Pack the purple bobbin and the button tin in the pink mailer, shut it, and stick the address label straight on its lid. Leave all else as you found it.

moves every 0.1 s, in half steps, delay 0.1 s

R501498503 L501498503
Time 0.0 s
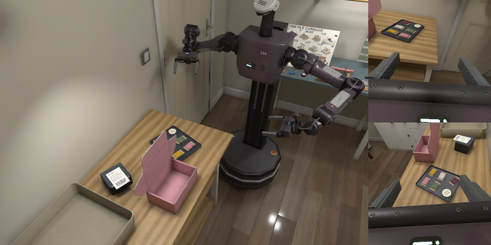C542 R493706581485547413402504518110e504725694 L596743508416530545545494589110e706709538

B501502499
B502507496
R502500501 B505513491
B508520486
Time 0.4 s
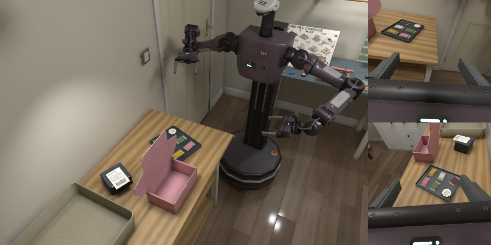C542 R493706581484547413402504520110e506725693 L595742507416530546547494588110e706709535

B511527482
B513533478
B515538474
B517543471
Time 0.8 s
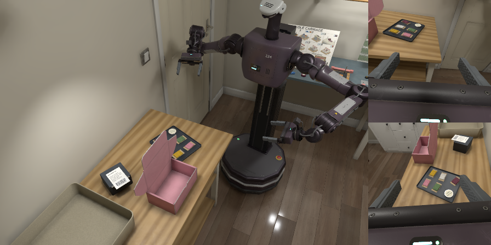C542 R499706577479547414404504526110e519724688 L595743496420530551552494585110e707709517

B519548467
B521553464
B523556462
B524559460
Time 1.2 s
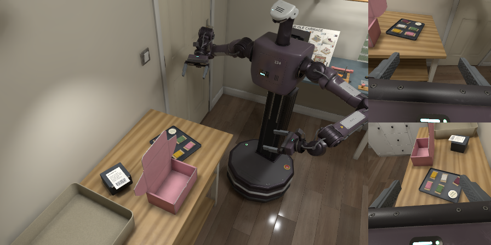C542 R506706569469547417407504536110e538725678 L594742478426530560561494579110e707709487

B525561458
B526564456
B527565455
B527566455
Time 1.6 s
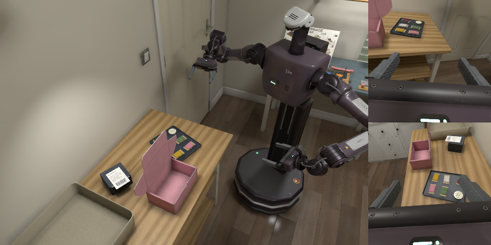C542 R514706559459547422413504549110e560725662 L589742457434530569571494570110e702709451

B527565456
B527564456
B526563457
B525561458
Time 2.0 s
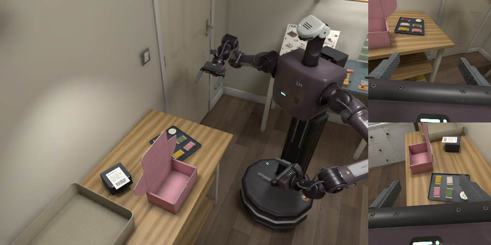C542 R521706547448547428420504560110e581725643 L581743436444529578580494560110e693709415

B524558460
B523555462
B521552465
B518547468
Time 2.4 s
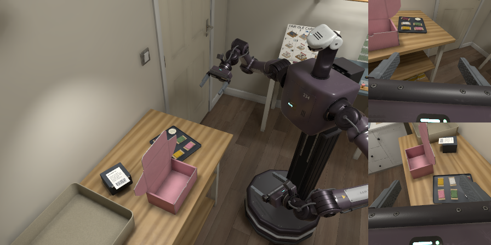C542 R525706536440547435428504569110e596725625 L572743419454529584586494550110e680709385

B516542472
B514536475
B512531479
B510525483
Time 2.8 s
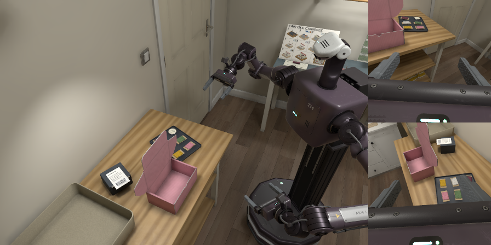C542 R528706529435547440433504574110e605725612 L565743409460529587590494543110e670709366

B507519487
B504512492
B502505496
B503503497
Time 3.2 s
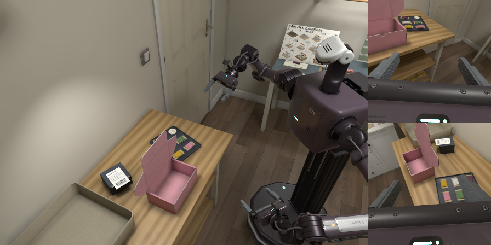C542 R529706526434547442435504576110e608725607 L562743405463529588591494540110e667709359

B506508491
B512516483
B518524475
B523531469
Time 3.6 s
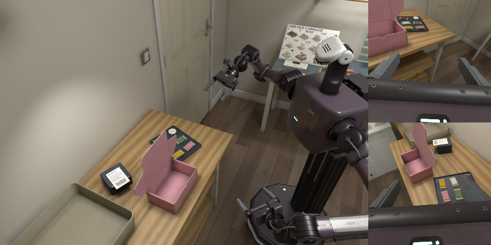C542 R528706527431547444439504579110e610724603 L556742404467530590593494536110e657710352

B527537463
B532541457
B535545452
B538548448
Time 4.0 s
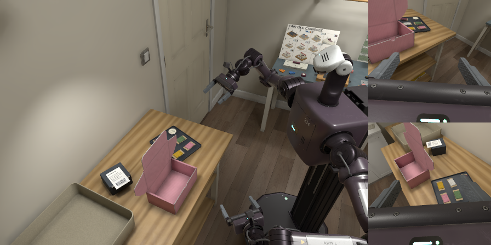C542 R525706522425547454450504586110e617724587 L537742396479530593597494524110e631710333

B540551445
B542553443
B543554442
B543553443
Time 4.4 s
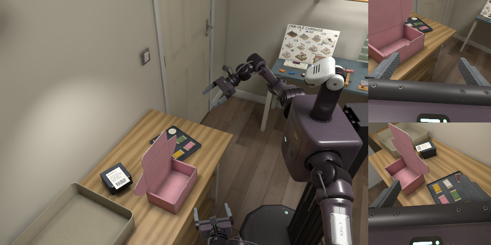C542 R520706517418547468465504594110e622725566 L510743392495529595600494507110e592710313

B542552444
B540550445
B537548448
B534544453
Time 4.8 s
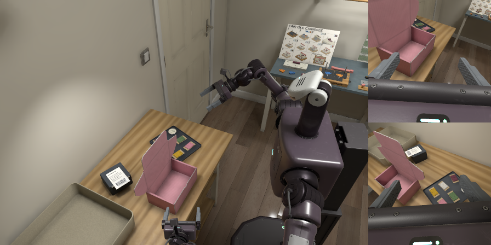C542 R515706514414547482482504598110e624725545 L484743392511529595599494490110e552709301

B531539459
B527534464
B521528470
B516522477
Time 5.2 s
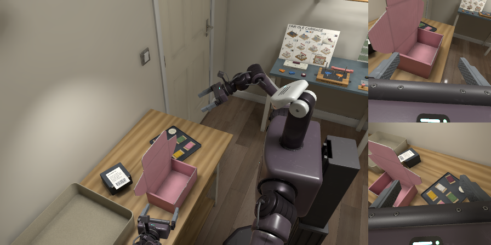C542 R511706513412547492493504600110e623725531 L466743395522529593597494479110e524709296

B510515485
B505507493
hold
hold
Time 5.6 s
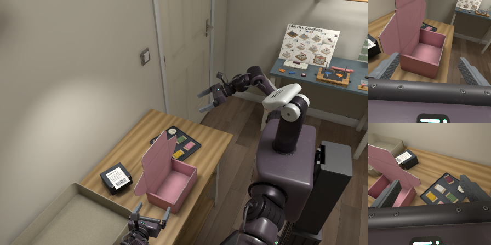C542 R510706512412547495496504600110e622725527 L462743395525529592597494476110e517709295

hold
hold
hold
hold
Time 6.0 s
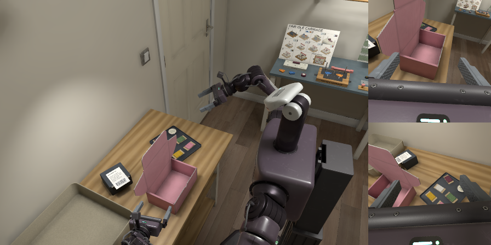C542 R510706513412547494496504600110e622725527 L463743396525530592597494476110e517709296

hold
hold
R488518507499498502460e513500495
R471538515499494506460e522508486
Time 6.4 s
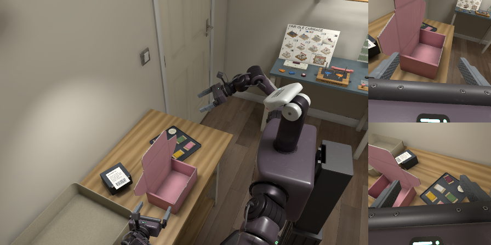C542 R509708513412546494495504600110e623725527 L463742396525530592597494476110e517709295

R458558522498490508460
R450568525498488508500
R446574529498488508460
R446576529501488507460
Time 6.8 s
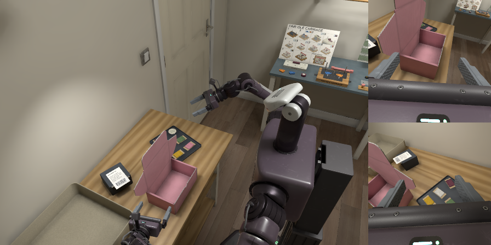C542 R498722518410542485486505599078e626728524 L462743396525530592597494476110e517709295

R448576530502486505469
R449574528500486504500
R449576528502486501500
R448578530503486499500
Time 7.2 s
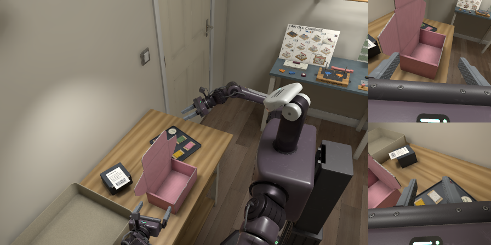C542 R486739525411540476476504597047e621724528 L463743396525530592597494476110e517709295

R449576533504486497500e433502519
R452574530505486494500e421526508
R450574525506486492500
R447578523507486490500
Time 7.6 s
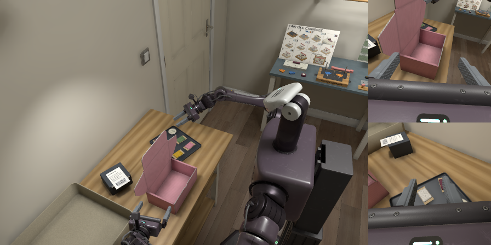C542 R474757532416544468466502594047e605727531 L462743396525530592597494476110e517709295

R445578522509486486500
R448576520510486485500
R458564513508490488500
R470546508506494492500
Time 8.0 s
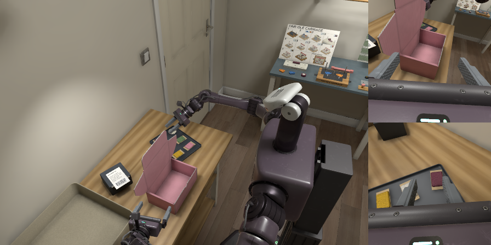C542 R463774536425554463456501590047e583729529 L462743396525530592597494476110e517709295

R487524505505496494500
hold
hold
R503498499
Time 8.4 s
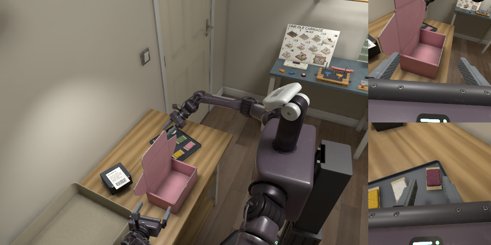C542 R461777536427557463454500589047e578728528 L463742396525530592597494476110e517709295

hold
hold
R504498497
hold
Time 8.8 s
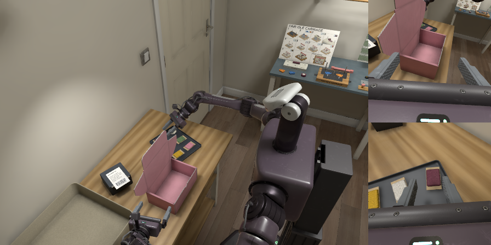C542 R460777536427557463455500589047e578728528 L462743396525530592597494476110e517709295

hold
hold
R489514495
R476534490
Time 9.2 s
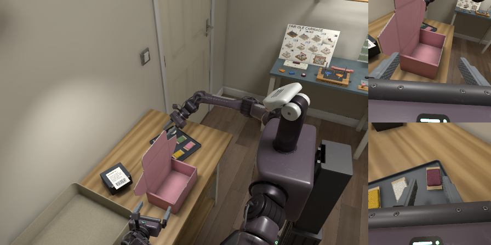C542 R460778536427557463455500589047e577728528 L463742396525530592597494476110e517709295

R468544489
R468544489500502500488
R477536489
R486522491
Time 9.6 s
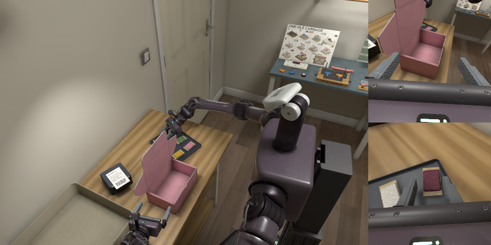C542 R452788534427557463455500589047e568730524 L462743396525530592597494476110e517709295

R496510494
hold
hold
hold
hold
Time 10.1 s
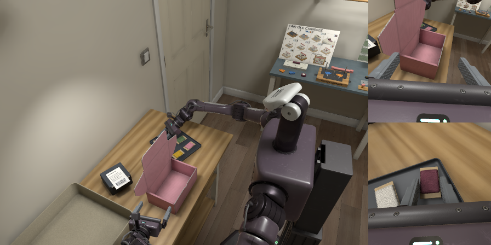C542 R452789533426557463455500589037e567730523 L462743396525530592597494476110e517709295

hold
R504480495501500498496
R511458490502500492500
R532444471504502482500
R554442453507504472500
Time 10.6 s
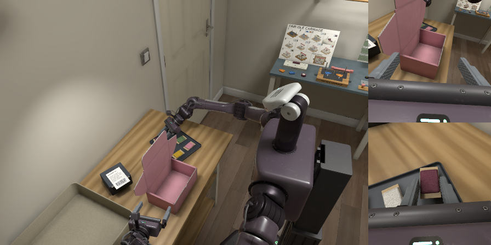C542 R454782530430563465456502590037e572729526 L462743396525530592597494476110e517709295

R570446443507506468500e541488520
R578450440507508468500e532488516
R581454437506510470500
R581456437505512471500
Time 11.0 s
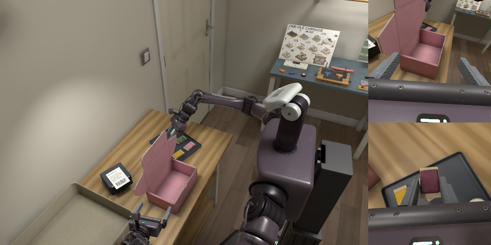C542 R470771517445579473463506593037e582726530 L463743396525529592597494476110e517709295

R580458436503514475500e518466518
R576460430504516478500e516452521
R570464423505518480500e502444519
R561468416503520484500e488452512
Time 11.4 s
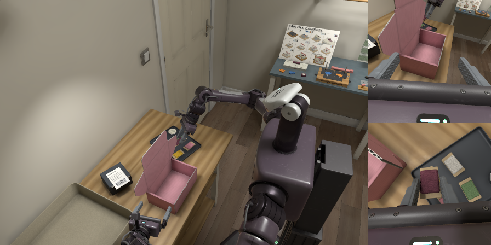C542 R487762502456588483476507597037e586716535 L463742396525529592597494476110e517709295

R545474406502522487500e463462502
R526480399503522488500e430466493
R503488397504524491500e405456485
R483496396504524495500e390442471
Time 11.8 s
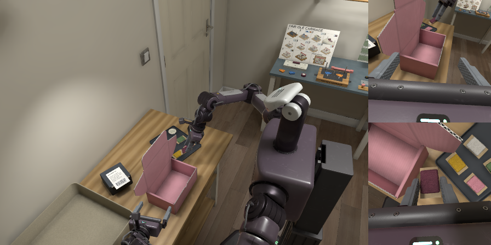C542 R492758481461592492493506600037e573707533 L463743396525530592597494476110e517709295

R466500401504526497500e380444453
R454504407504526502500e382450436
R447508412503526504500e387444421
R441508416503526504500e398438408
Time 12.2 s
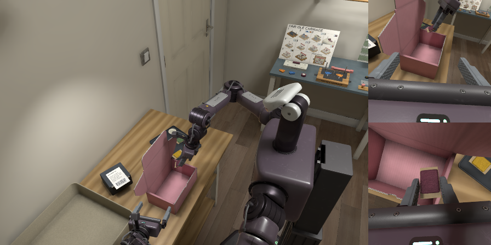C542 R482760460461592503513502599037e548694520 L462743396525529592597494476110e517709295

R437510419504526506500e408438396
R437510423504524506500e424440390
R448510437504520506500e446450401
R462504455502514505500e466460419
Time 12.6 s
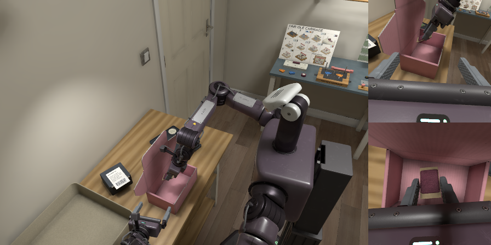C542 R469762444459590514530499595037e531682497 L462743395525529592597494476110e517709295

R482500478500506504500e483482456
R498500495499502502500e495496487
hold
hold
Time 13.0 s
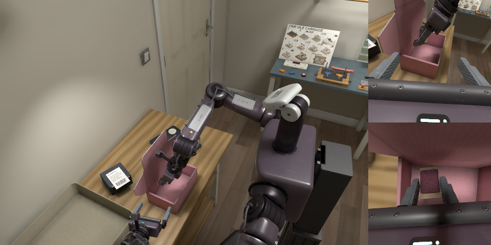C542 R466763441458589515534500594037e529678492 L462743396525530592597494476110e517709295

hold
hold
R500522500e496504494
R498546504e492516489
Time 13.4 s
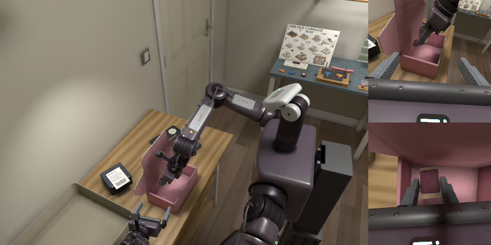C542 R466765441458589515533500594037e529679491 L462743395525529592597494476110e517709295

R496570503e489534490
R496584503
R496578503
R499562502
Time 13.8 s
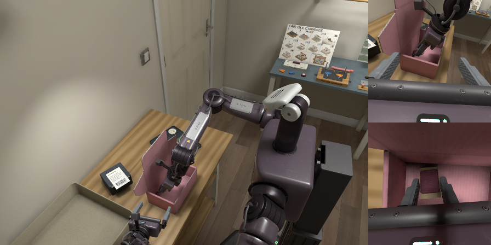C542 R464781441458589515534500594037e526687489 L462743396525529592597494476110e517709295

R504542502
R506528501499500502512
R509522500
R507520499
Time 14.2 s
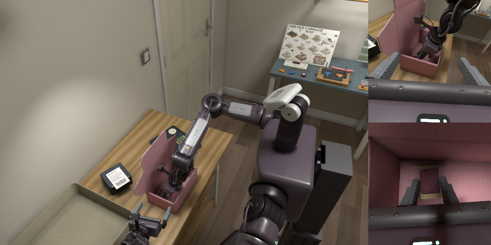C542 R465789441457589515533500594038e526692489 L463742395525529592597494476110e517709295

R504512502
hold
hold
hold
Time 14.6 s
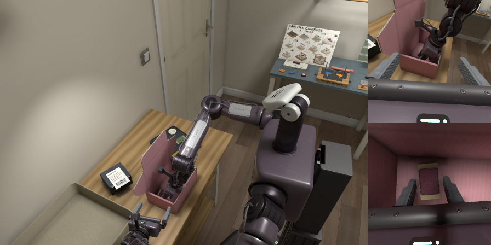C542 R465791441457589515533500594049e526693488 L462743396525529592597494476110e517709295

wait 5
R504498502
hold
hold
hold
R504472502
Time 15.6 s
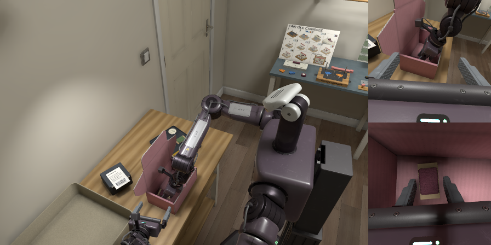C542 R465791441457589515533500594049e526693488 L462743396525529592597494476110e517709295

R504444502500500500510
R505434503
R509438509502498501500
R527442526504496502500e519458529
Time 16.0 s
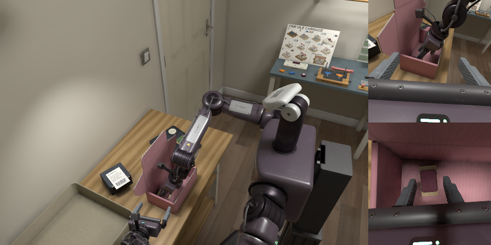C542 R466780442457589515533500594059e527686491 L462743396525529592597494476110e517709295

R546444547505494503500
R557448565506492505500
R559454575506492505500
R558462583506492505500
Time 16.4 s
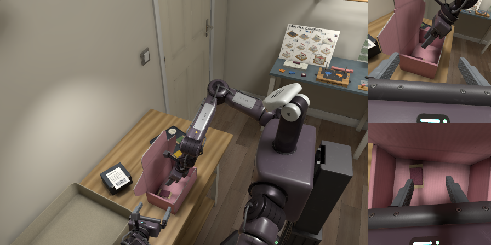C542 R475768453454587516528497596059e537677505 L462743396525529592597494476110e517709295

R550470589505492507500
R542478596505492509500e590490581
R534486601506492510500
R524494603506492510500
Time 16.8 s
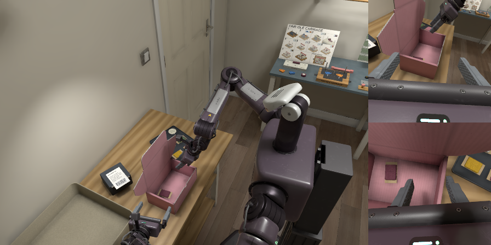C542 R485762473447583517523495597059e557675523 L462743396525529592597494476110e517709295

R516502605504494511500
R509508606503494512500
R501514607503494512500
R496518605502494514500
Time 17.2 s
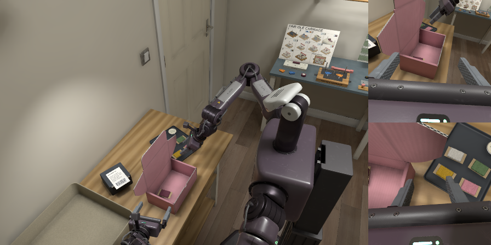C542 R488763496440578516518494598059e583684536 L462743396525529592597494476110e517709295

R491522602501494516500
R486524602501496516500
R484522603501496516500e552534503
R483526600499496515500e537534502
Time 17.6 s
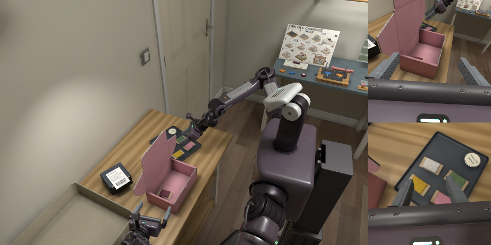C542 R485768518431571515516495599059e600692538 L463742396525530592597494476110e517709295

R479526599498496517500e515524501
R477528598498496519500
R475526592498498517500
R479524572498498514500
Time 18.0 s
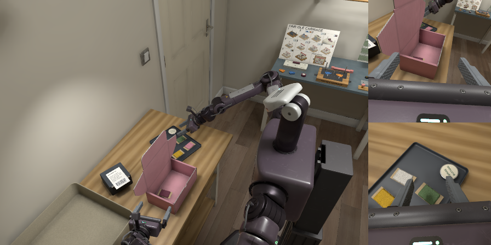C542 R480775541422562512514498599059e601697538 L462743396525530592597494476110e517709295

R483518549499498511500
R490510524499500506500
hold
hold
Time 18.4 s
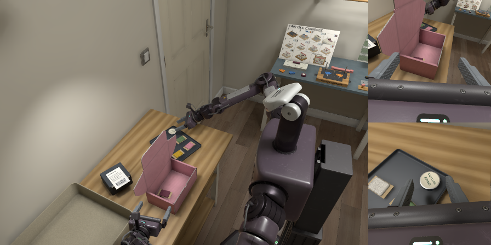C542 R477778550418557511513500599059e598698538 L462743396525530592597494476110e517709295

hold
hold
hold
hold
R500498496
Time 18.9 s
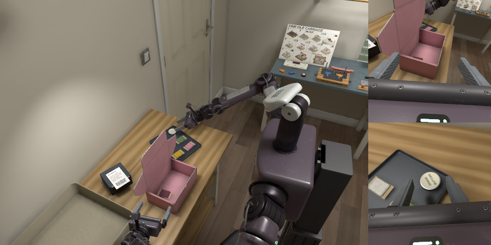C542 R476778550418557511513500599059e598698538 L462743396525530592597494476110e517709295

hold
hold
hold
R490516502
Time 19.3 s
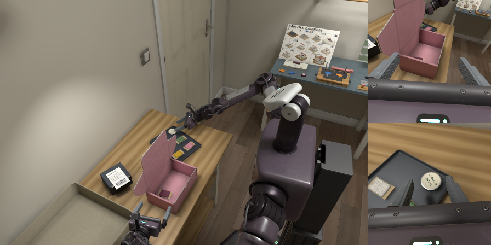C542 R476778550418557511513500599059e598698538 L462743396525530592597494476110e517709295

R479532503
R470540503
R470540503500500500489
R479532501
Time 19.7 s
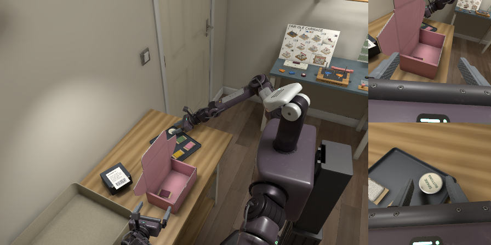C542 R470787550418557510513500599059e588701537 L462743396525530592597494476110e517709295

R488518501
R496508500
hold
hold
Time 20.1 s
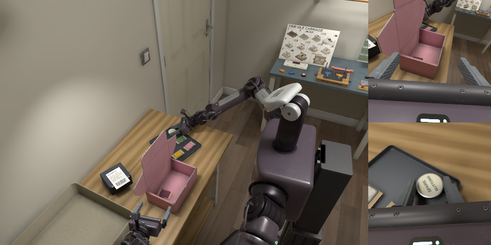C542 R468789550418557511513500599050e585703537 L463742396525530592597494476110e517709295

hold
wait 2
R504486497500500500496
R507470490501500498500
R514462467499502493500
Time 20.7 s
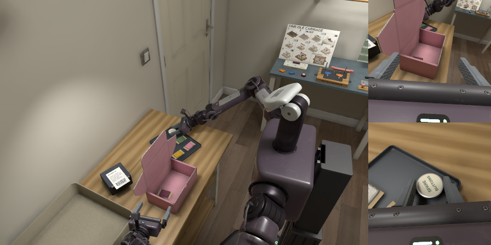C542 R469787550419557511513500599050e587701537 L462743396525530592597494476110e517709295

R526464441498504486500
R532464424497504483500
R536462415498504481500
R536464411498506481500
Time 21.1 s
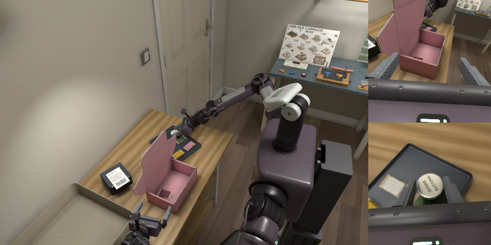C542 R475779534426567512516500599049e593697538 L463742396525530592597494476110e517709295

R536464411495506482500
R535462410494508484500
R530462410496508485500
R526462408496508485500
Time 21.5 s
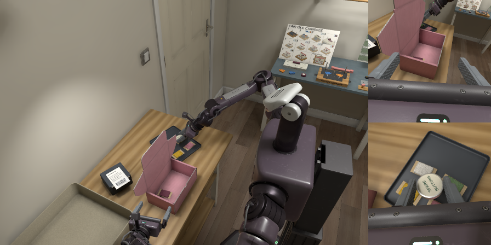C542 R482771515436575514521500598049e592693538 L463743396525530592597494476110e517709295

R523464407496510485500
R515466405497512488500
R507468403496512489500
R496476403496510489500e386466460
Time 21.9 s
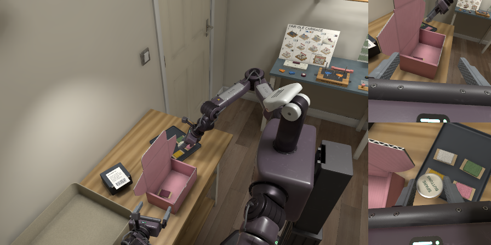C542 R486763495444581516529500596049e576688535 L462743396525530592597494476110e517709295

R485482402498510490500e379466446
R475488404499512493500e380470431
R468496405498512495500e386460414
R462500408497512496500e402448404
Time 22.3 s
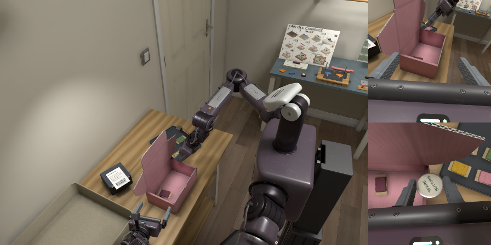C542 R480761473451585520537500593049e550680520 L462743396525529592597494476110e517709295

R461504415497510496500e417454400
R466506432497508496500e441470416
R476504453e462488441
R489502477498502499500
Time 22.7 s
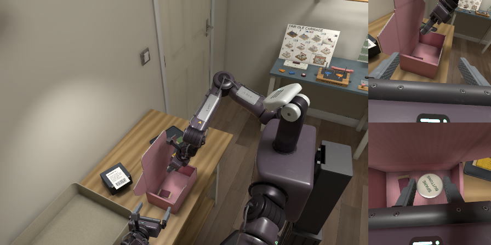C542 R472762458454586522542500591049e537672502 L462743395525529592597494476110e517709295

hold
R504498502499500502500
hold
hold
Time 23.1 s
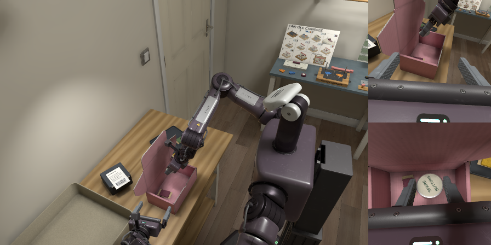C542 R472762457454586522543500590049e536673501 L462743396525530592597494476110e517709295

hold
hold
R503500504
R505498504
hold
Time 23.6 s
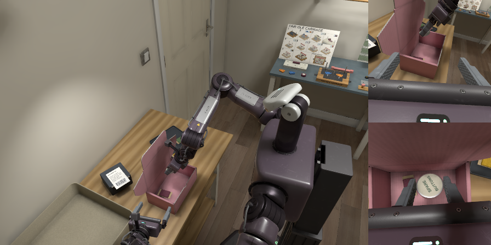C542 R472763457454586522543500590049e536673502 L462743396525529592597494476110e517709295

hold
hold
R499528502
R498560504
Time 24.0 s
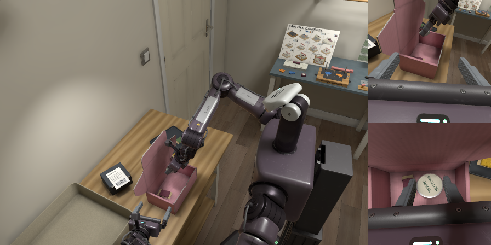C542 R472765458454586522543500590049e536674501 L462743396525529592597494476110e517709295

R496586505
R496596505
R498582504
R502558501500500500513e486534487
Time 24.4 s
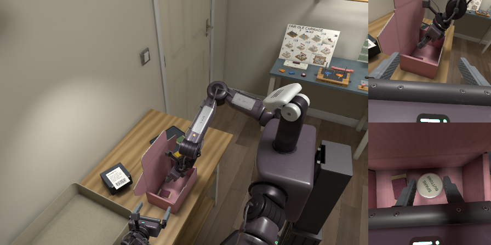C542 R470784458454586522543500590049e532685500 L462743396525530592597494476110e517709295

R505538498e489520486
R510526498
R507512499
hold
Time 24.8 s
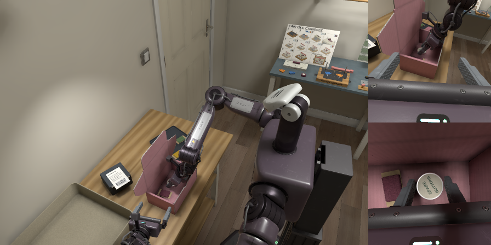C542 R471790458454586522543500590062e530688498 L462743395525529592597494476110e517709295

hold
hold
R502498501
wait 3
R504494502 L504494502
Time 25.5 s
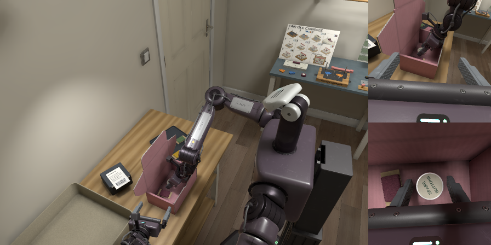C542 R471790458454586522543500590062e530688498 L462743396525529592597494476110e517709295

R504484502e498488499 L504484502e496490505
R502470501e499472497 L504470500e496472505
R502458501e499460497 L504458500e496460505
R504450500e500454500 L506448501e496458503
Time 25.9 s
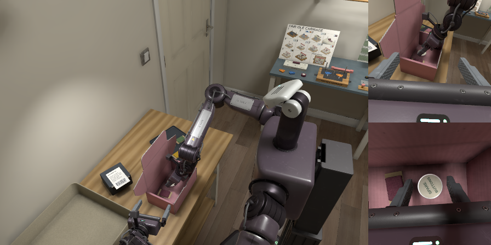C542 R471784458454586522543500590062e531682498 L462737396525529592597494476110e517703295

R504444502e500452500 L504442502e496456503
R502450501e500456500 L504452502e496460505
R502454501e499458497 L504456502e496462505
R502456501e499460497 L504456502e496464505
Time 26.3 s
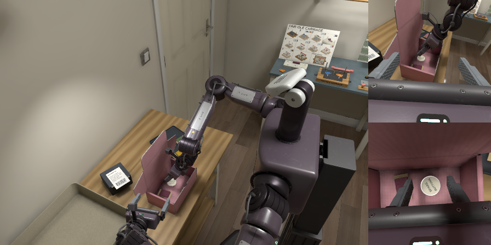C542 R471773458454586522543500590062e531672499 L462726396525529592597494476110e517693295

R502458501e499462497 L504456500e496464505
R502458501e499460497 L504458500e496462505
R502458501e499460497 L504460502e496462505
R504466502e497466496 L504466502e496466505
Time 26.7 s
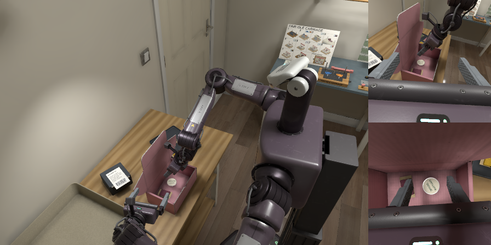C542 R471764458454586522543500590062e531663499 L462717396525529592597494476110e517684295

R504482502e497480496 L504480500e496478505
hold
L504498502
hold
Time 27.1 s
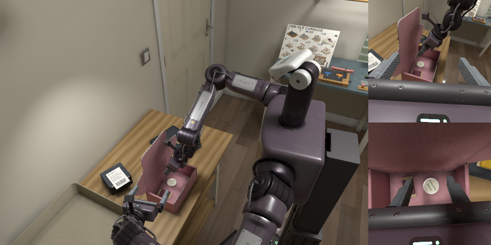C542 R471762458454586522543500590062e530660498 L462715395525529592597494476110e517681295

hold
hold
R513488511498488504468 L488508506504500497460
R521480521497478507500 L468520511504502495460
R526476528496472509500 L448532521504506495460
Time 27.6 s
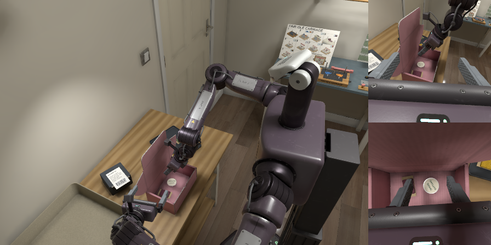C542 R473761459452586519537501593062e534657504 L460716396525527593597493476110e513684299

R530476530494466508500 L437542530501508498500
R532476531494464508500e575486579 L442554537492512503460
R533474529494466508500e586502579 L452560539485514508460
R533474527496466509500e597516576 L463560535482514514461e428464603
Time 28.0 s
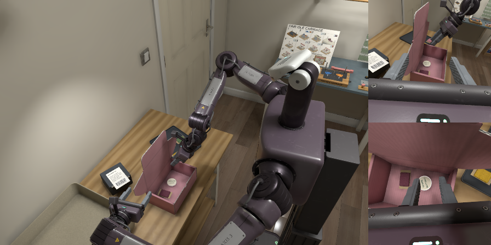C542 R478756466444583502513506599030e551654521 L446727402533529590594492468062e494685319

R533476529495464511500e603524567 L468560529478514518500e444454593
R531478528495464511500e604528557 L472556522475514519500e457454584
R528480529497464512500e601530544 L474550516475512519500e468466576
R526480533497464512500e597528534 L480542513479510516500e479478563
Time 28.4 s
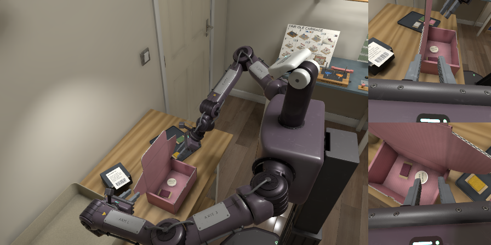C542 R485751472440578484487510599030e574660534 L439740409538547580591498458030e485676336

R526480533497466510500e589526523 L487534509485508513500e486486547
R526482535497466510500e580526514 L494518504490504506500e492492530
R523482535497464512500e565518507
R519484538497464512500e550514502
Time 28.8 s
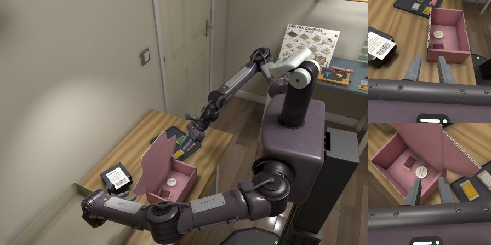C542 R490747480440572466461510591030e593665538 L435745410538558573589500454030e483673342

R516484541497466512500e534508499
R510488543497466510500e514502498
R503488544497466512500e496494498
R496494545497466512500e479494501 L503500499
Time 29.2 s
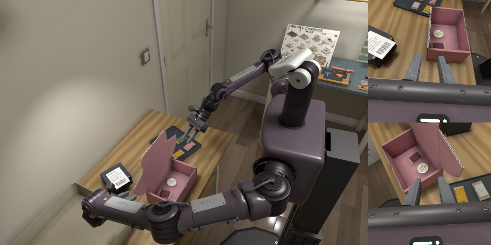C542 R493744489445566449437508577030e599665538 L436745410537558573589500454030e483674341

R488496543497466512500e462502500
R476500540497466512500e443504499
R468506534497466512500e426506497
R466508524497470510500
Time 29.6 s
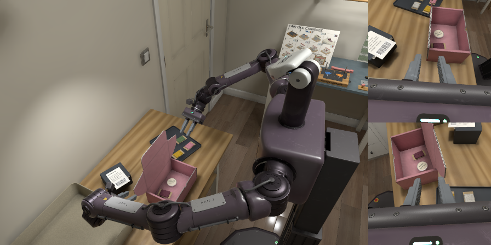C542 R489744499455560434419503558030e589666538 L436746411537558573589500454030e483674341

R470508512498478508500
R483504503500488504500
hold
hold
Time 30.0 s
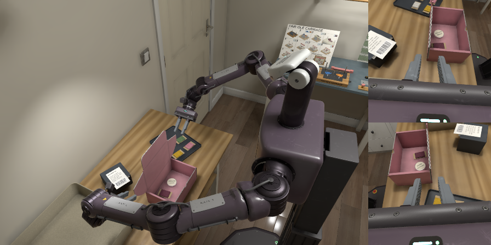C542 R483746501462557427411500546030e581666536 L435746411537558573589500454030e483674341

hold
hold
hold
R501500498 L505500498
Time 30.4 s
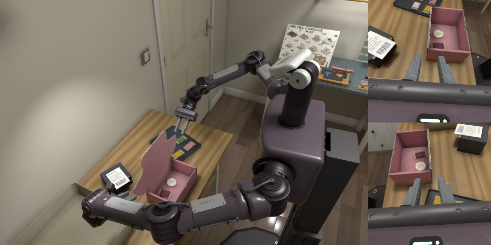C542 R483745501462557427411500546030e581666536 L435745410537558573589500454030e483674341

R501500498 L507498499
hold
hold
hold
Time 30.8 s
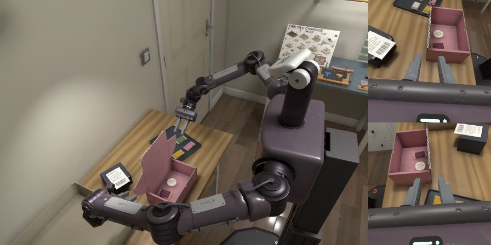C542 R483746501462557427411500546030e581667536 L436745410537558573589500454030e483674341

R494508486 L508508511
R487518472 L516518523e499510506
R484522468 L519524529e500510504
R486522469502500501469 L518522527500500500470e499508506
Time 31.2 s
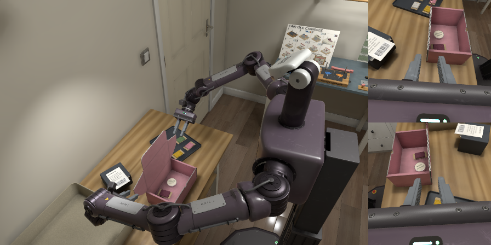C542 R481749498462557427411500546030e577668536 L437748414538558573589500454030e484675340

R487518472 L518518527e500508509
R492516476 L516516521e499510511
R495508487 L510510511
R501502494
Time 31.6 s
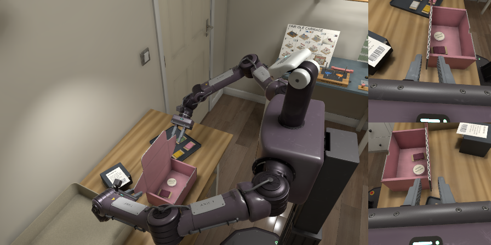C542 R478753492462558428411499546017e574670535 L440753419538558572589500454014e484677340

hold
hold
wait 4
L504496497
R503496499
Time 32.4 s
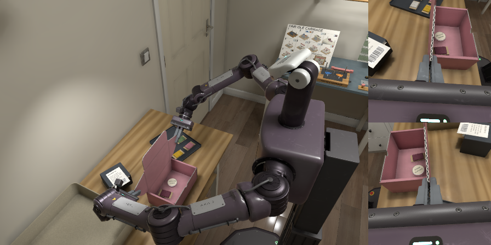C542 R478753492462558428411499546002e574670535 L440753420537558573589500454002e484677340

hold
hold
L504498497
R504498500500502500507 L504498497500498500507
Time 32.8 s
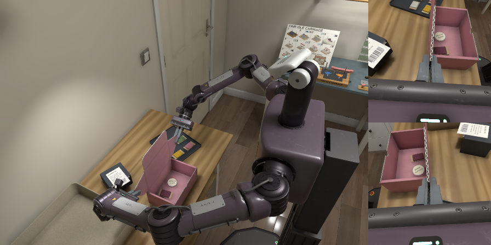C542 R478753492462558428411499546002e574670535 L440752420537558573589500454002e484676340

R508500497500512500500 L509500495500488500500
R514498494500524500500 L515500492500476500500
R519496489499532502500 L520498490502468501500
R518496486499536502500 L522498491502464501500
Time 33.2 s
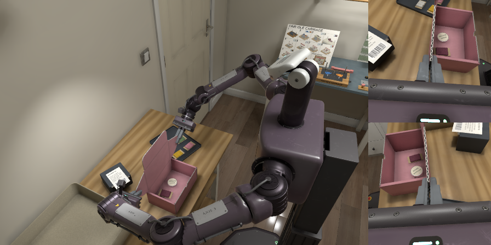C542 R480753491451558435420499559002e582671537 L443753419525558577595501468003e489680327

R516498485497538501500 L521496493501462498500
R514498485498538499500 L520498494501462498500
R514500485500538500500 L521498499503462499500
R512500484499538502500 L521498501502462501500
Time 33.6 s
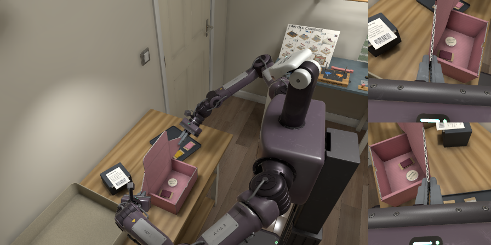C542 R483753488435558451440499580003e593673538 L447753418503558582600500497003e499683312

R513500482497538501500 L521496501502464501500
R511498481498536499500 L521496501503464499500
R509498482500536500500 L522498504503462499500
R507500481499536502500 L522498506501462498500
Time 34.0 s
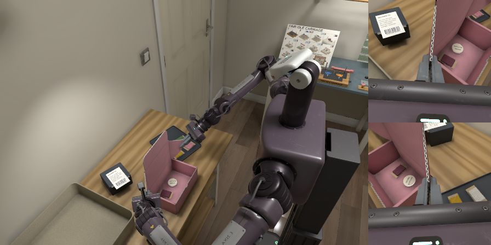C542 R485753484423558472465500594003e596675538 L451752418479557579597501526003e506684305

R506500478499536502500 L521500508500464500500
R503500479500536500500 L520500510502464501500
R501498479500536500500e453514495 L520500510503464499500
R501498479499536502500e448518493 L520498510501464498500
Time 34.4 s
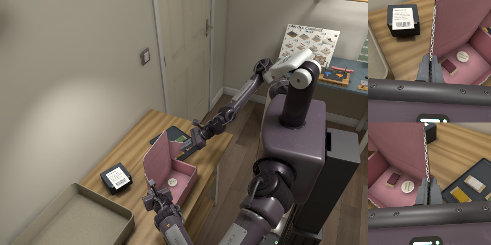C542 R486753480418558494493500600003e590678537 L455752420457557570585500552003e508686303

R500500478499536502500 L519500511500464500500
R500500478500536500500 L518500513502464501500
R497498479500536500500 L515500514502464501500e481528531
R497498479499536502500 L515498516500464500500
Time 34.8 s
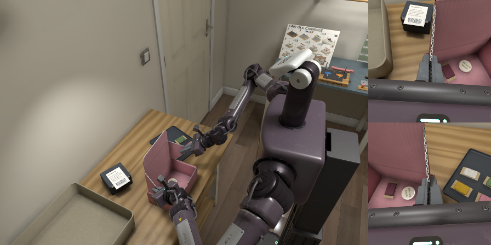C542 R486753476420558518522500598003e577685533 L459752422439557555567500574003e506691308

R494500480499536502500 L514498518500466500500
R494502480500536500500 L515502519502466501500
R502508481501526503500 L519510511502474501500
R511518481501516503500 L523518502502484501500
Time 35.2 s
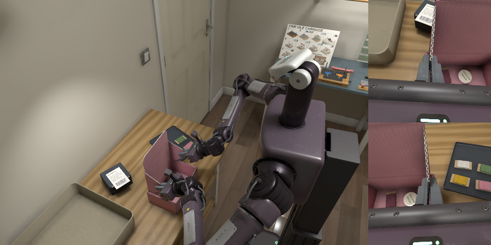C542 R485753472427557538546500589003e564692526 L461753425427557538546500589003e501699317

R519530483501506503500 L525530494503496504500
R525540485501498503513 L527540491
R522542491502494501500 L523540489501506503500
R519538493503494499500 L518538491
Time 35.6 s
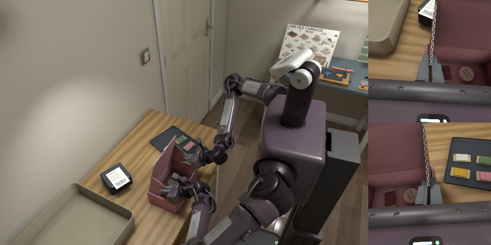C542 R490760469426554540548501588004e553686521 L466760423425554537544500590003e499699322

R511524496 L512526494500504500500
hold
R503502499
hold
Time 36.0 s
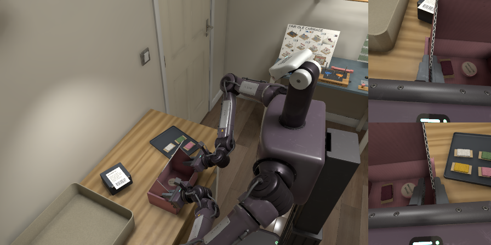C542 R491764469426554539547500589016e551685520 L467763422425554538545500589003e499700322

hold
hold
R520484490 L502504501498502499505
R538470481500498500540
R536466480498494499540
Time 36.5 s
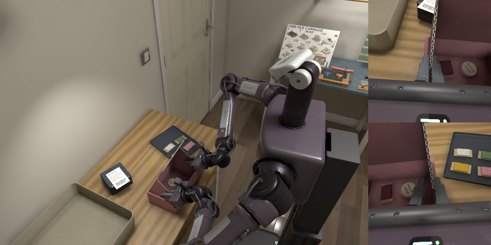C542 R493762467426555539546500589016e550683520 L467763422425554538545500589003e499700322

R526468488498488499540
R513464495496476498540
R504458497493468497540
R500456500491464496539
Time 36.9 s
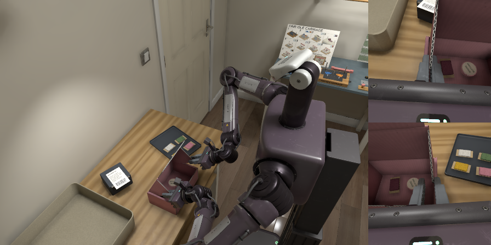C542 R498754465422556527534502594030e554672525 L467763422425554538546500589003e499700322

R500456500493464497500e589462554
R500456500493464497500e621492552
R497456501495464497500e631508546
R496456503495464497500e617506530
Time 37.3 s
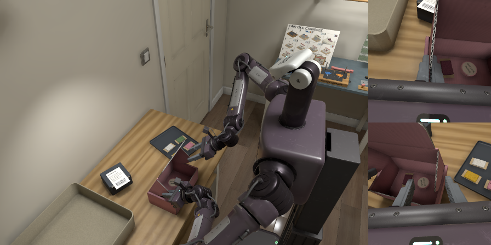C542 R497744465420559502507507600061e578667536 L467763422425554538545500589003e499700322

R495458502495462497500e600502517
R495456502495462497500e581496508
R494456504496464498500
R490456502497464496500
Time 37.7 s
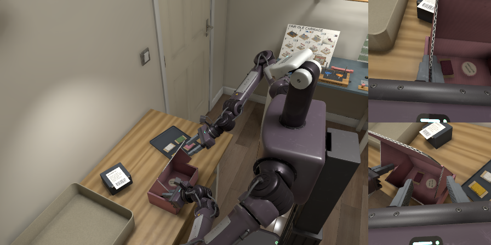C542 R496734466423560477479510597062e596666538 L467763422425554538545500589003e499700322

R488456501497462496500
R488454503498462499500
R485454504498462499500
R479456503501464498500
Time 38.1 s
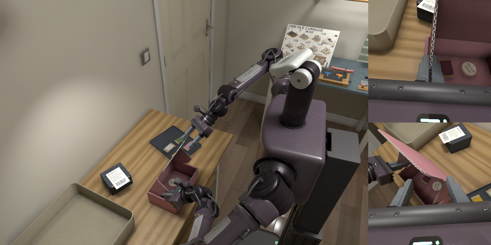C542 R493725467434561456453512588062e599663538 L467763422425554538545500589003e499700322

R472458502503464499500
R464464500502462501500
R456476499502462501500
R451498492504464502500e416474486 L503502499500502500500
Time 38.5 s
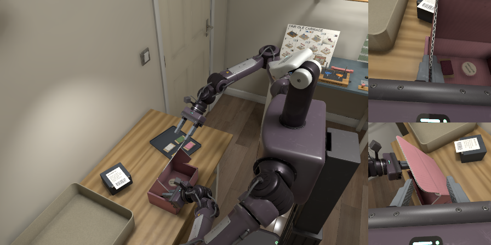C542 R486717468449562440431511571062e589659537 L467763422425554538545500589003e499700322

R449516482505464504500
R453530477506466505500
R466538475506472505500
R494530475505482503500
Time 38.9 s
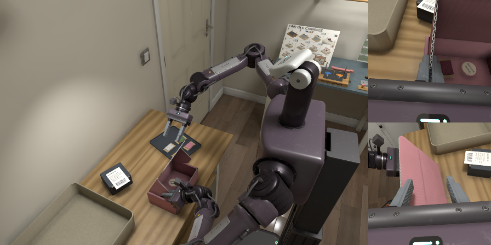C542 R474721464464563431414507550062e570656533 L467763422425554539546500589003e499700322

R523518476504492502500
R543522476 L502500501
R549538477
R540558482
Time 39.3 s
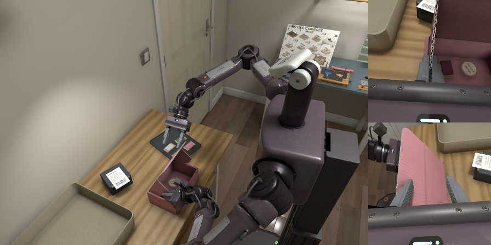C542 R479727459468564430411504545061e572658533 L467763422425554539546500589003e499700322

R526572488
R505572498
R494566504 L500500500500500500511
R489558508
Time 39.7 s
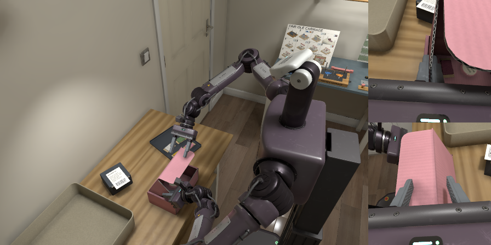C542 R483740457468564430411505545062e569664533 L467763422425554539546500589003e499700322

R492546507
R495526506
R498510504
hold
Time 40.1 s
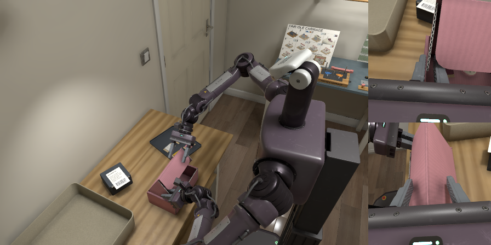C542 R481747458468564430411505545062e567666532 L467763422425554539546500589014e499700322

hold
hold
L503498499
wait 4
L503500499
hold
L502502501
hold
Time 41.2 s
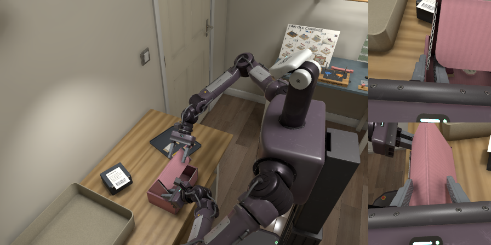C542 R481748458468564430411505545062e567666532 L467763422425554539546500589014e499700322

hold
hold
L523484489
R502502501e495496497 L542470478500500500512
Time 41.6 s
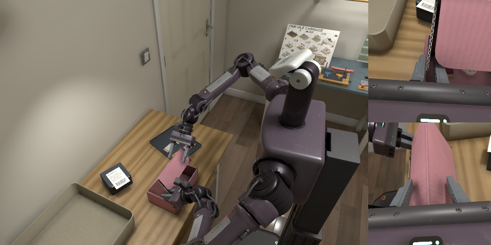C542 R481748458468564430411505545062e567666532 L469762422426554539546500589014e499700322

R505506498506502510500e503498504 L546472473503498499500
R511512496510502520500 L545486471508496497500
R516520494514502527500 L546504460520492494500
R521528493517502530500 L540520450529490492500
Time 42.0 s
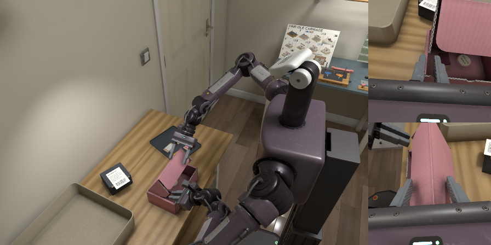C542 R483750457460563434411491546062e570667533 L478759415426553541544492590026e501700319

R522532491518502531500 L522526450531488491500
R522534491518500531500 L502526459529488492500
R520534492517500530500e520534505 L475522479529488490500
R519534493515500525500e518534504 L453516500532490489500
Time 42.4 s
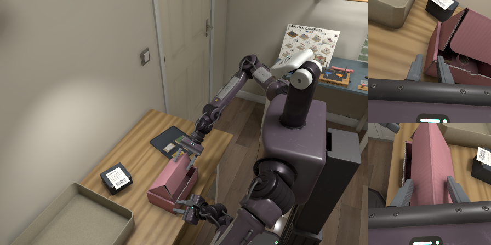C542 R487756455444559442417464543062e575673535 L479765406426549546534468589026e506698311

R518528495505502507500 L445510513532490489500
R515522496496502489500 L445506518533488487500
R514520498489500477500 L445502522534488485500e489494510
R512516497486500469500 L446502525534490485500e487496514
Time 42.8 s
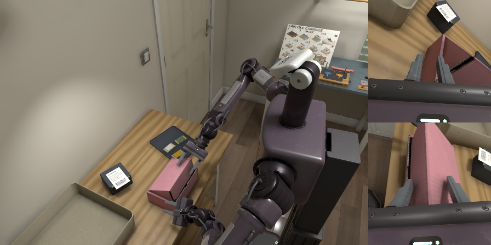C542 R490760453446560441416467544063e575675535 L466767410426543551523444580026e505696311

R510514498485500466500 L448502526532490484500e488500516
R508514497483500465500 L449502528532490484500
R508516497483500467500 L448502530532490484500
R507518499486502469500 L446502529532492484500
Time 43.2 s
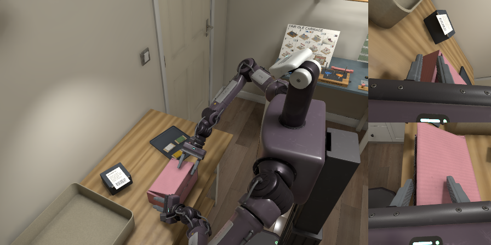C542 R491763453461563433411493546062e571675533 L454768416426538556509424565026e502697315

R507520499491502478500 L444502533533494483500
R505522498494500488500 L441502536532494480500
R505524498 L439504539530496479500
R504522500499500497500 L434504544528500478500e478510541
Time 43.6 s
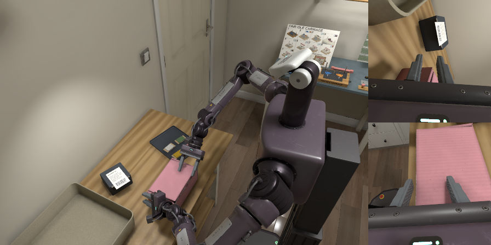C542 R492767452467564430411504546062e568677532 L440769425429534562495411544026e500700321

R504514502 L428506548527504477500e475506548
R502504501501500498460 L426508551525506476500
R496486505500504500460 L440508546519508480500
R489472510499508502460 L458508535511508486500
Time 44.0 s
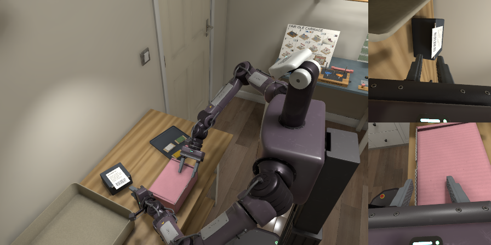C542 R491768453466564431412505547062e568677532 L424771435438534571481406528026e495702331

R474466521498518504500 L481502517504504491500
R460472532497528507500 L496498503
R450476538497534510460
R450476540497536510500 L503498499
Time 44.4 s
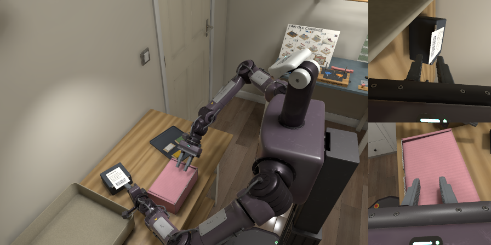C542 R483762459451561437422502563021e573677534 L421771438441535573478406527026e494703334

R454478536497532507500
R465484527497524505500
R481492515500514504500
R496496505
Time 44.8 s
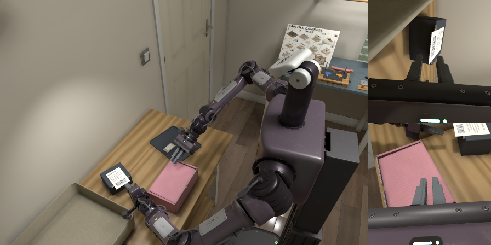C542 R475759465438558447435500576009e575678534 L421771438440535572478406527026e494703334

hold
hold
hold
hold
L489502510
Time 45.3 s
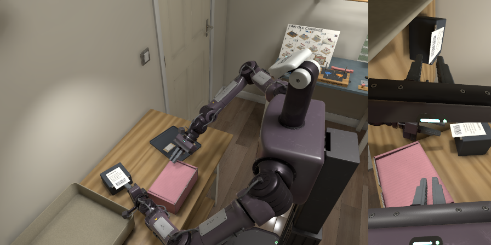C542 R475759465438557447435500576009e575678534 L421771438440535572478406527026e494703334

L476506522
L474504527502500501500
L479502525502500501474
L484500523500500500500
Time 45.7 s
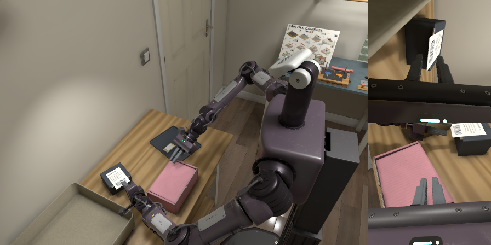C542 R475759466438557447435500576009e575678534 L416773443440534573478406526026e493705342

L486498520
L490498511
hold
hold
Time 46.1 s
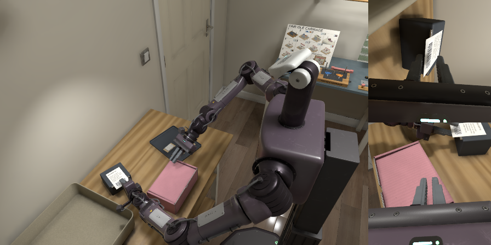C542 R475759466438557447435500576009e575678534 L413773446440534573478406526026e493706345

hold
hold
hold
hold
hold
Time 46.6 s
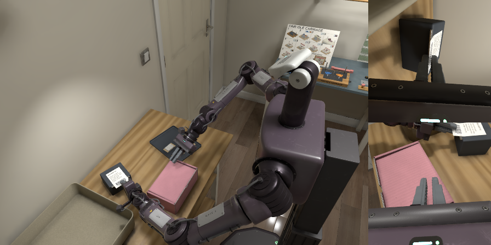C542 R475759465438557447435500576009e575678534 L413772446440533573479406526000e493705345

L504504497
hold
hold
L508488493
L515470487
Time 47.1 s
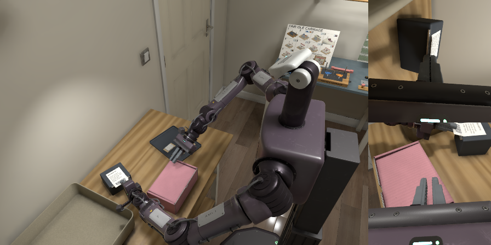C542 R475759466438557447435500576009e575678534 L413772446440533573479406526000e493705345

L536448480503494504500
L558438477505490509500e506482445
L576442486506488510500e508488455
Re490496497 L588450493508486511500e513502469
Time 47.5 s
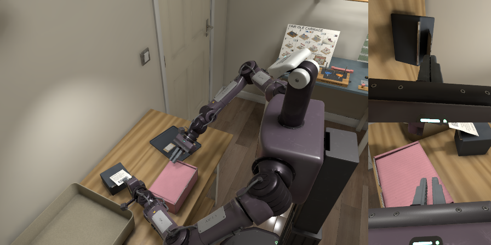C542 R475759465438557447435500576009e575678534 L422761442435530570481405523000e494701333

L598464500507484508500e517516484
L602474505505482507500e516526499
L605482504504482506500
L607488505505482504500
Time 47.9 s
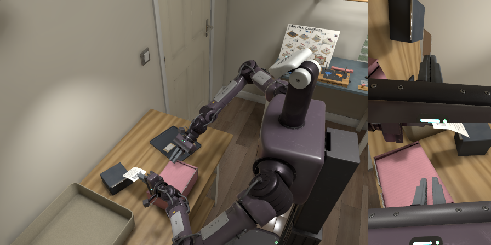C542 R475759465438557447435500576009e574678534 L444754443425523563484403517000e498706330

L607492503504482502500
L607494503501482498500e522554551
L607496503500482496500e538566554
L603498503500484496500e568582548
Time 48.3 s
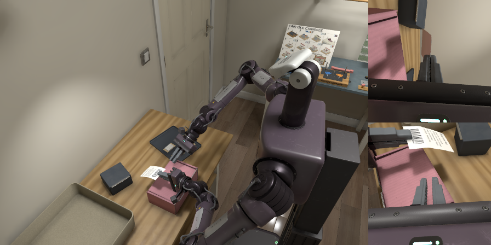C542 R475759465438557447435500576009e574678534 L467752443418523553481403513000e504718339

L586498501500486496500e577576535
L563498499499490497500e568558524
L532498498500494500500e541532511
hold
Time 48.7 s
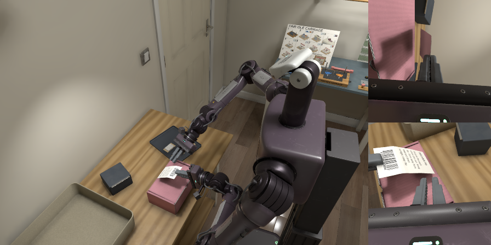C542 R475759466438557447435500576009e574678534 L483752444415526545477404512000e518731344

hold
hold
L503498499
hold
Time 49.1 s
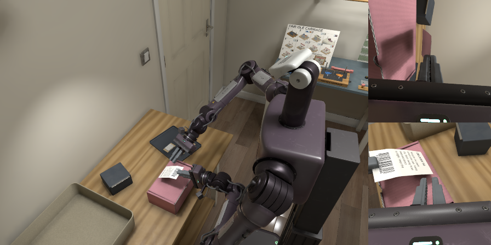C542 R475759466438557447435500576009e574678534 L483752444414526545477403512000e518731345

L504508497
L504526497500502500500e519508489
R494502486 L504536497e530514483
R483506465 L507536495e534514485
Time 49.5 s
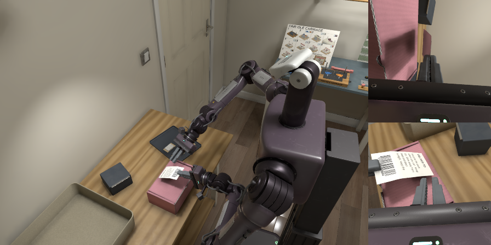C542 R475759466438557447435500576009e573678534 L484756444415526545477403512000e522732343

R477510447500502500500 L508532493e535512488
R470516437 L509530491e535512488
R473522445 L508528493e531512491
R483532465 L507524495e525510494
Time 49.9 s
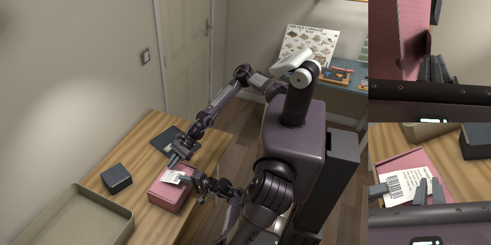C542 R469762454437557447435500576009e563682529 L485763443415526545477403512000e530735340

R493532481 L506516496500500500510e517506497
R499528493 L504504500500500500509e512504497
R501516498 Le510502498
hold
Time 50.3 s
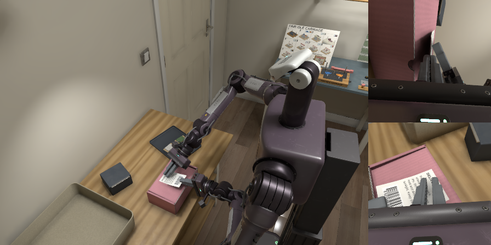C542 R467768451437557447436500576009e560686526 L486766443415526545477403512000e533736340

R503504499
hold
hold
hold
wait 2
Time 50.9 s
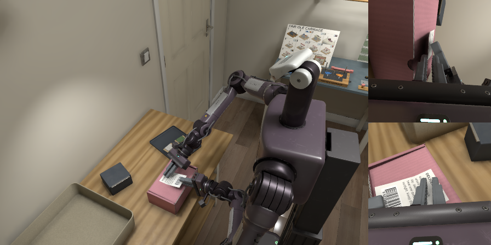C542 R467768451437557447436500577009e560686526 L486766443415526545477403512008e533736340

L502498496
L502496496
hold
hold
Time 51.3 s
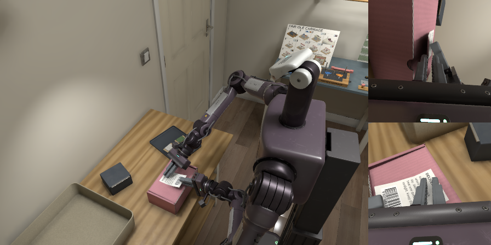C542 R467768451437557447436500577009e560686526 L486766442415526545477403512008e533736339

hold
L511500492e515504492
L522500486e534506485
L533498483e542506482
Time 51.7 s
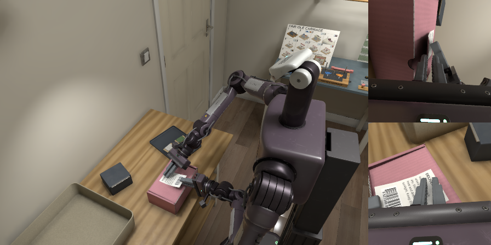C542 R467768451437557447436500576009e560686526 L488766441415526545477403512008e537737338

R505502498501500498522 L532494480500500500540e541504480
R506488496 L525488472500500500540e526498473
R511474496 L512480461502500501540e518490462
R524474487 L492466443502500501540e510478443
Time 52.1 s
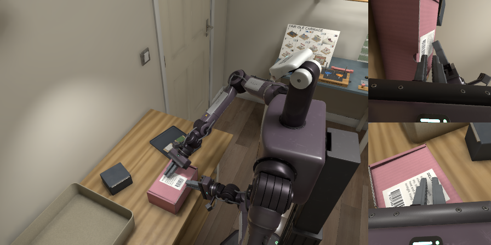C542 R468766450437557447436500577009e561685527 L493763435415526545477403512008e544737331

R540484477 L476452426500500500540
R550492471 L468444418500500500540
R549498472 L468446420500500500534
R534512481 L472456433
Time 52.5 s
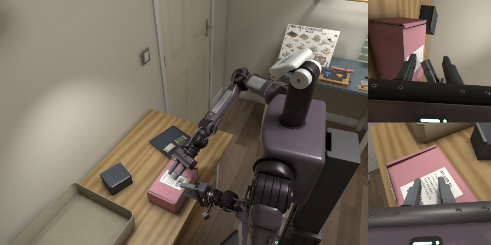C542 R477764445437557447436500577031e565684529 L487752419415526546477404512048e540726314

R515524492 L481470453
R505526498 L490484475
R502520501499500502500
R504512500505500509500 L502498501
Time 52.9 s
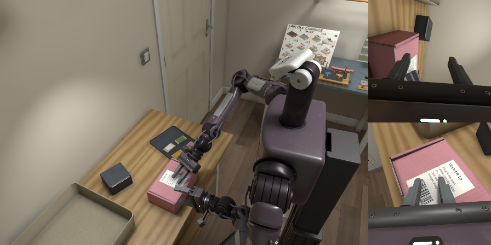C542 R479769444437557447436500577031e565687528 L484748412415526546477404512070e538720308

R504504500508500515500
R504504500506500510500
hold
hold
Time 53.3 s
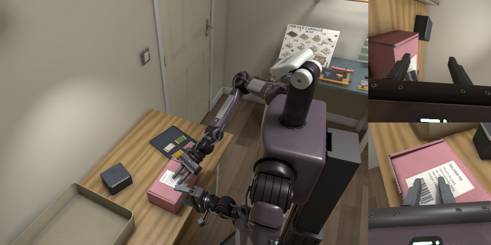C542 R479769444433554449436492576031e566689528 L484748412415526545477403512070e538720308

hold
hold
hold
L503500499
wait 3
R504486500
R507466503503500499540
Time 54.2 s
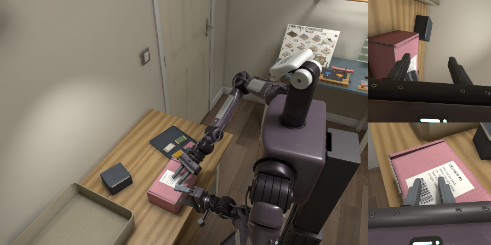C542 R480768444433554449436493576031e566688529 L484749412415526545477404512070e538720308

R516450512502500501540e521470517
R532450522500500500540e537462525
R551452533500500500540
R563454544500500500530
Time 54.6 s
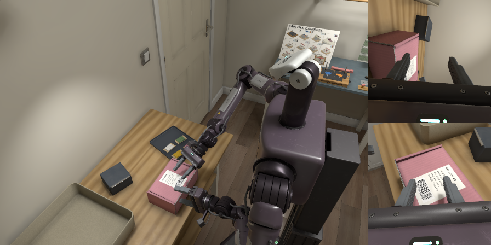C542 R486758449433555450436492577065e575681534 L484749412415526545477403512070e538720308

R570456549
R564456547
R551464536
R535476524
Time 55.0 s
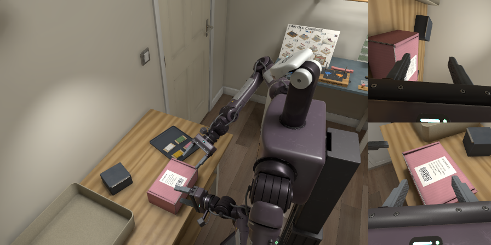C542 R499749459433555450436492577080e596674538 L484748412415526545477403512070e538720308

R519488511
R505496503
hold
hold
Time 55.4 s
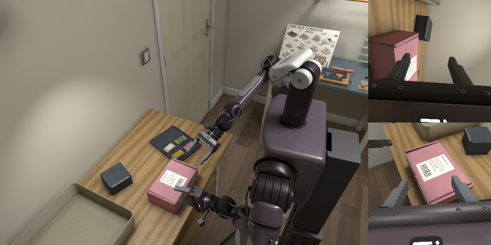C542 R502747461433555450436492576080e600673538 L484748412415526545477404512070e538720308

hold
hold
hold
hold
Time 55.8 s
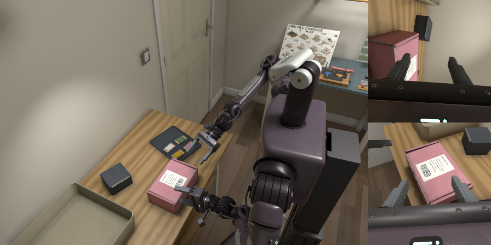C542 R502747461433555450436492576080e600673538 L484748412415526545477403512070e538720308

hold
hold
hold
hold
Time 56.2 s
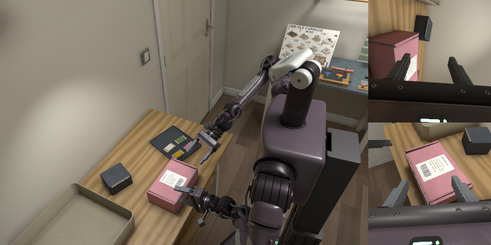C542 R502747461433555450436492576080e600673538 L484748412415526545477404512070e538720308

done
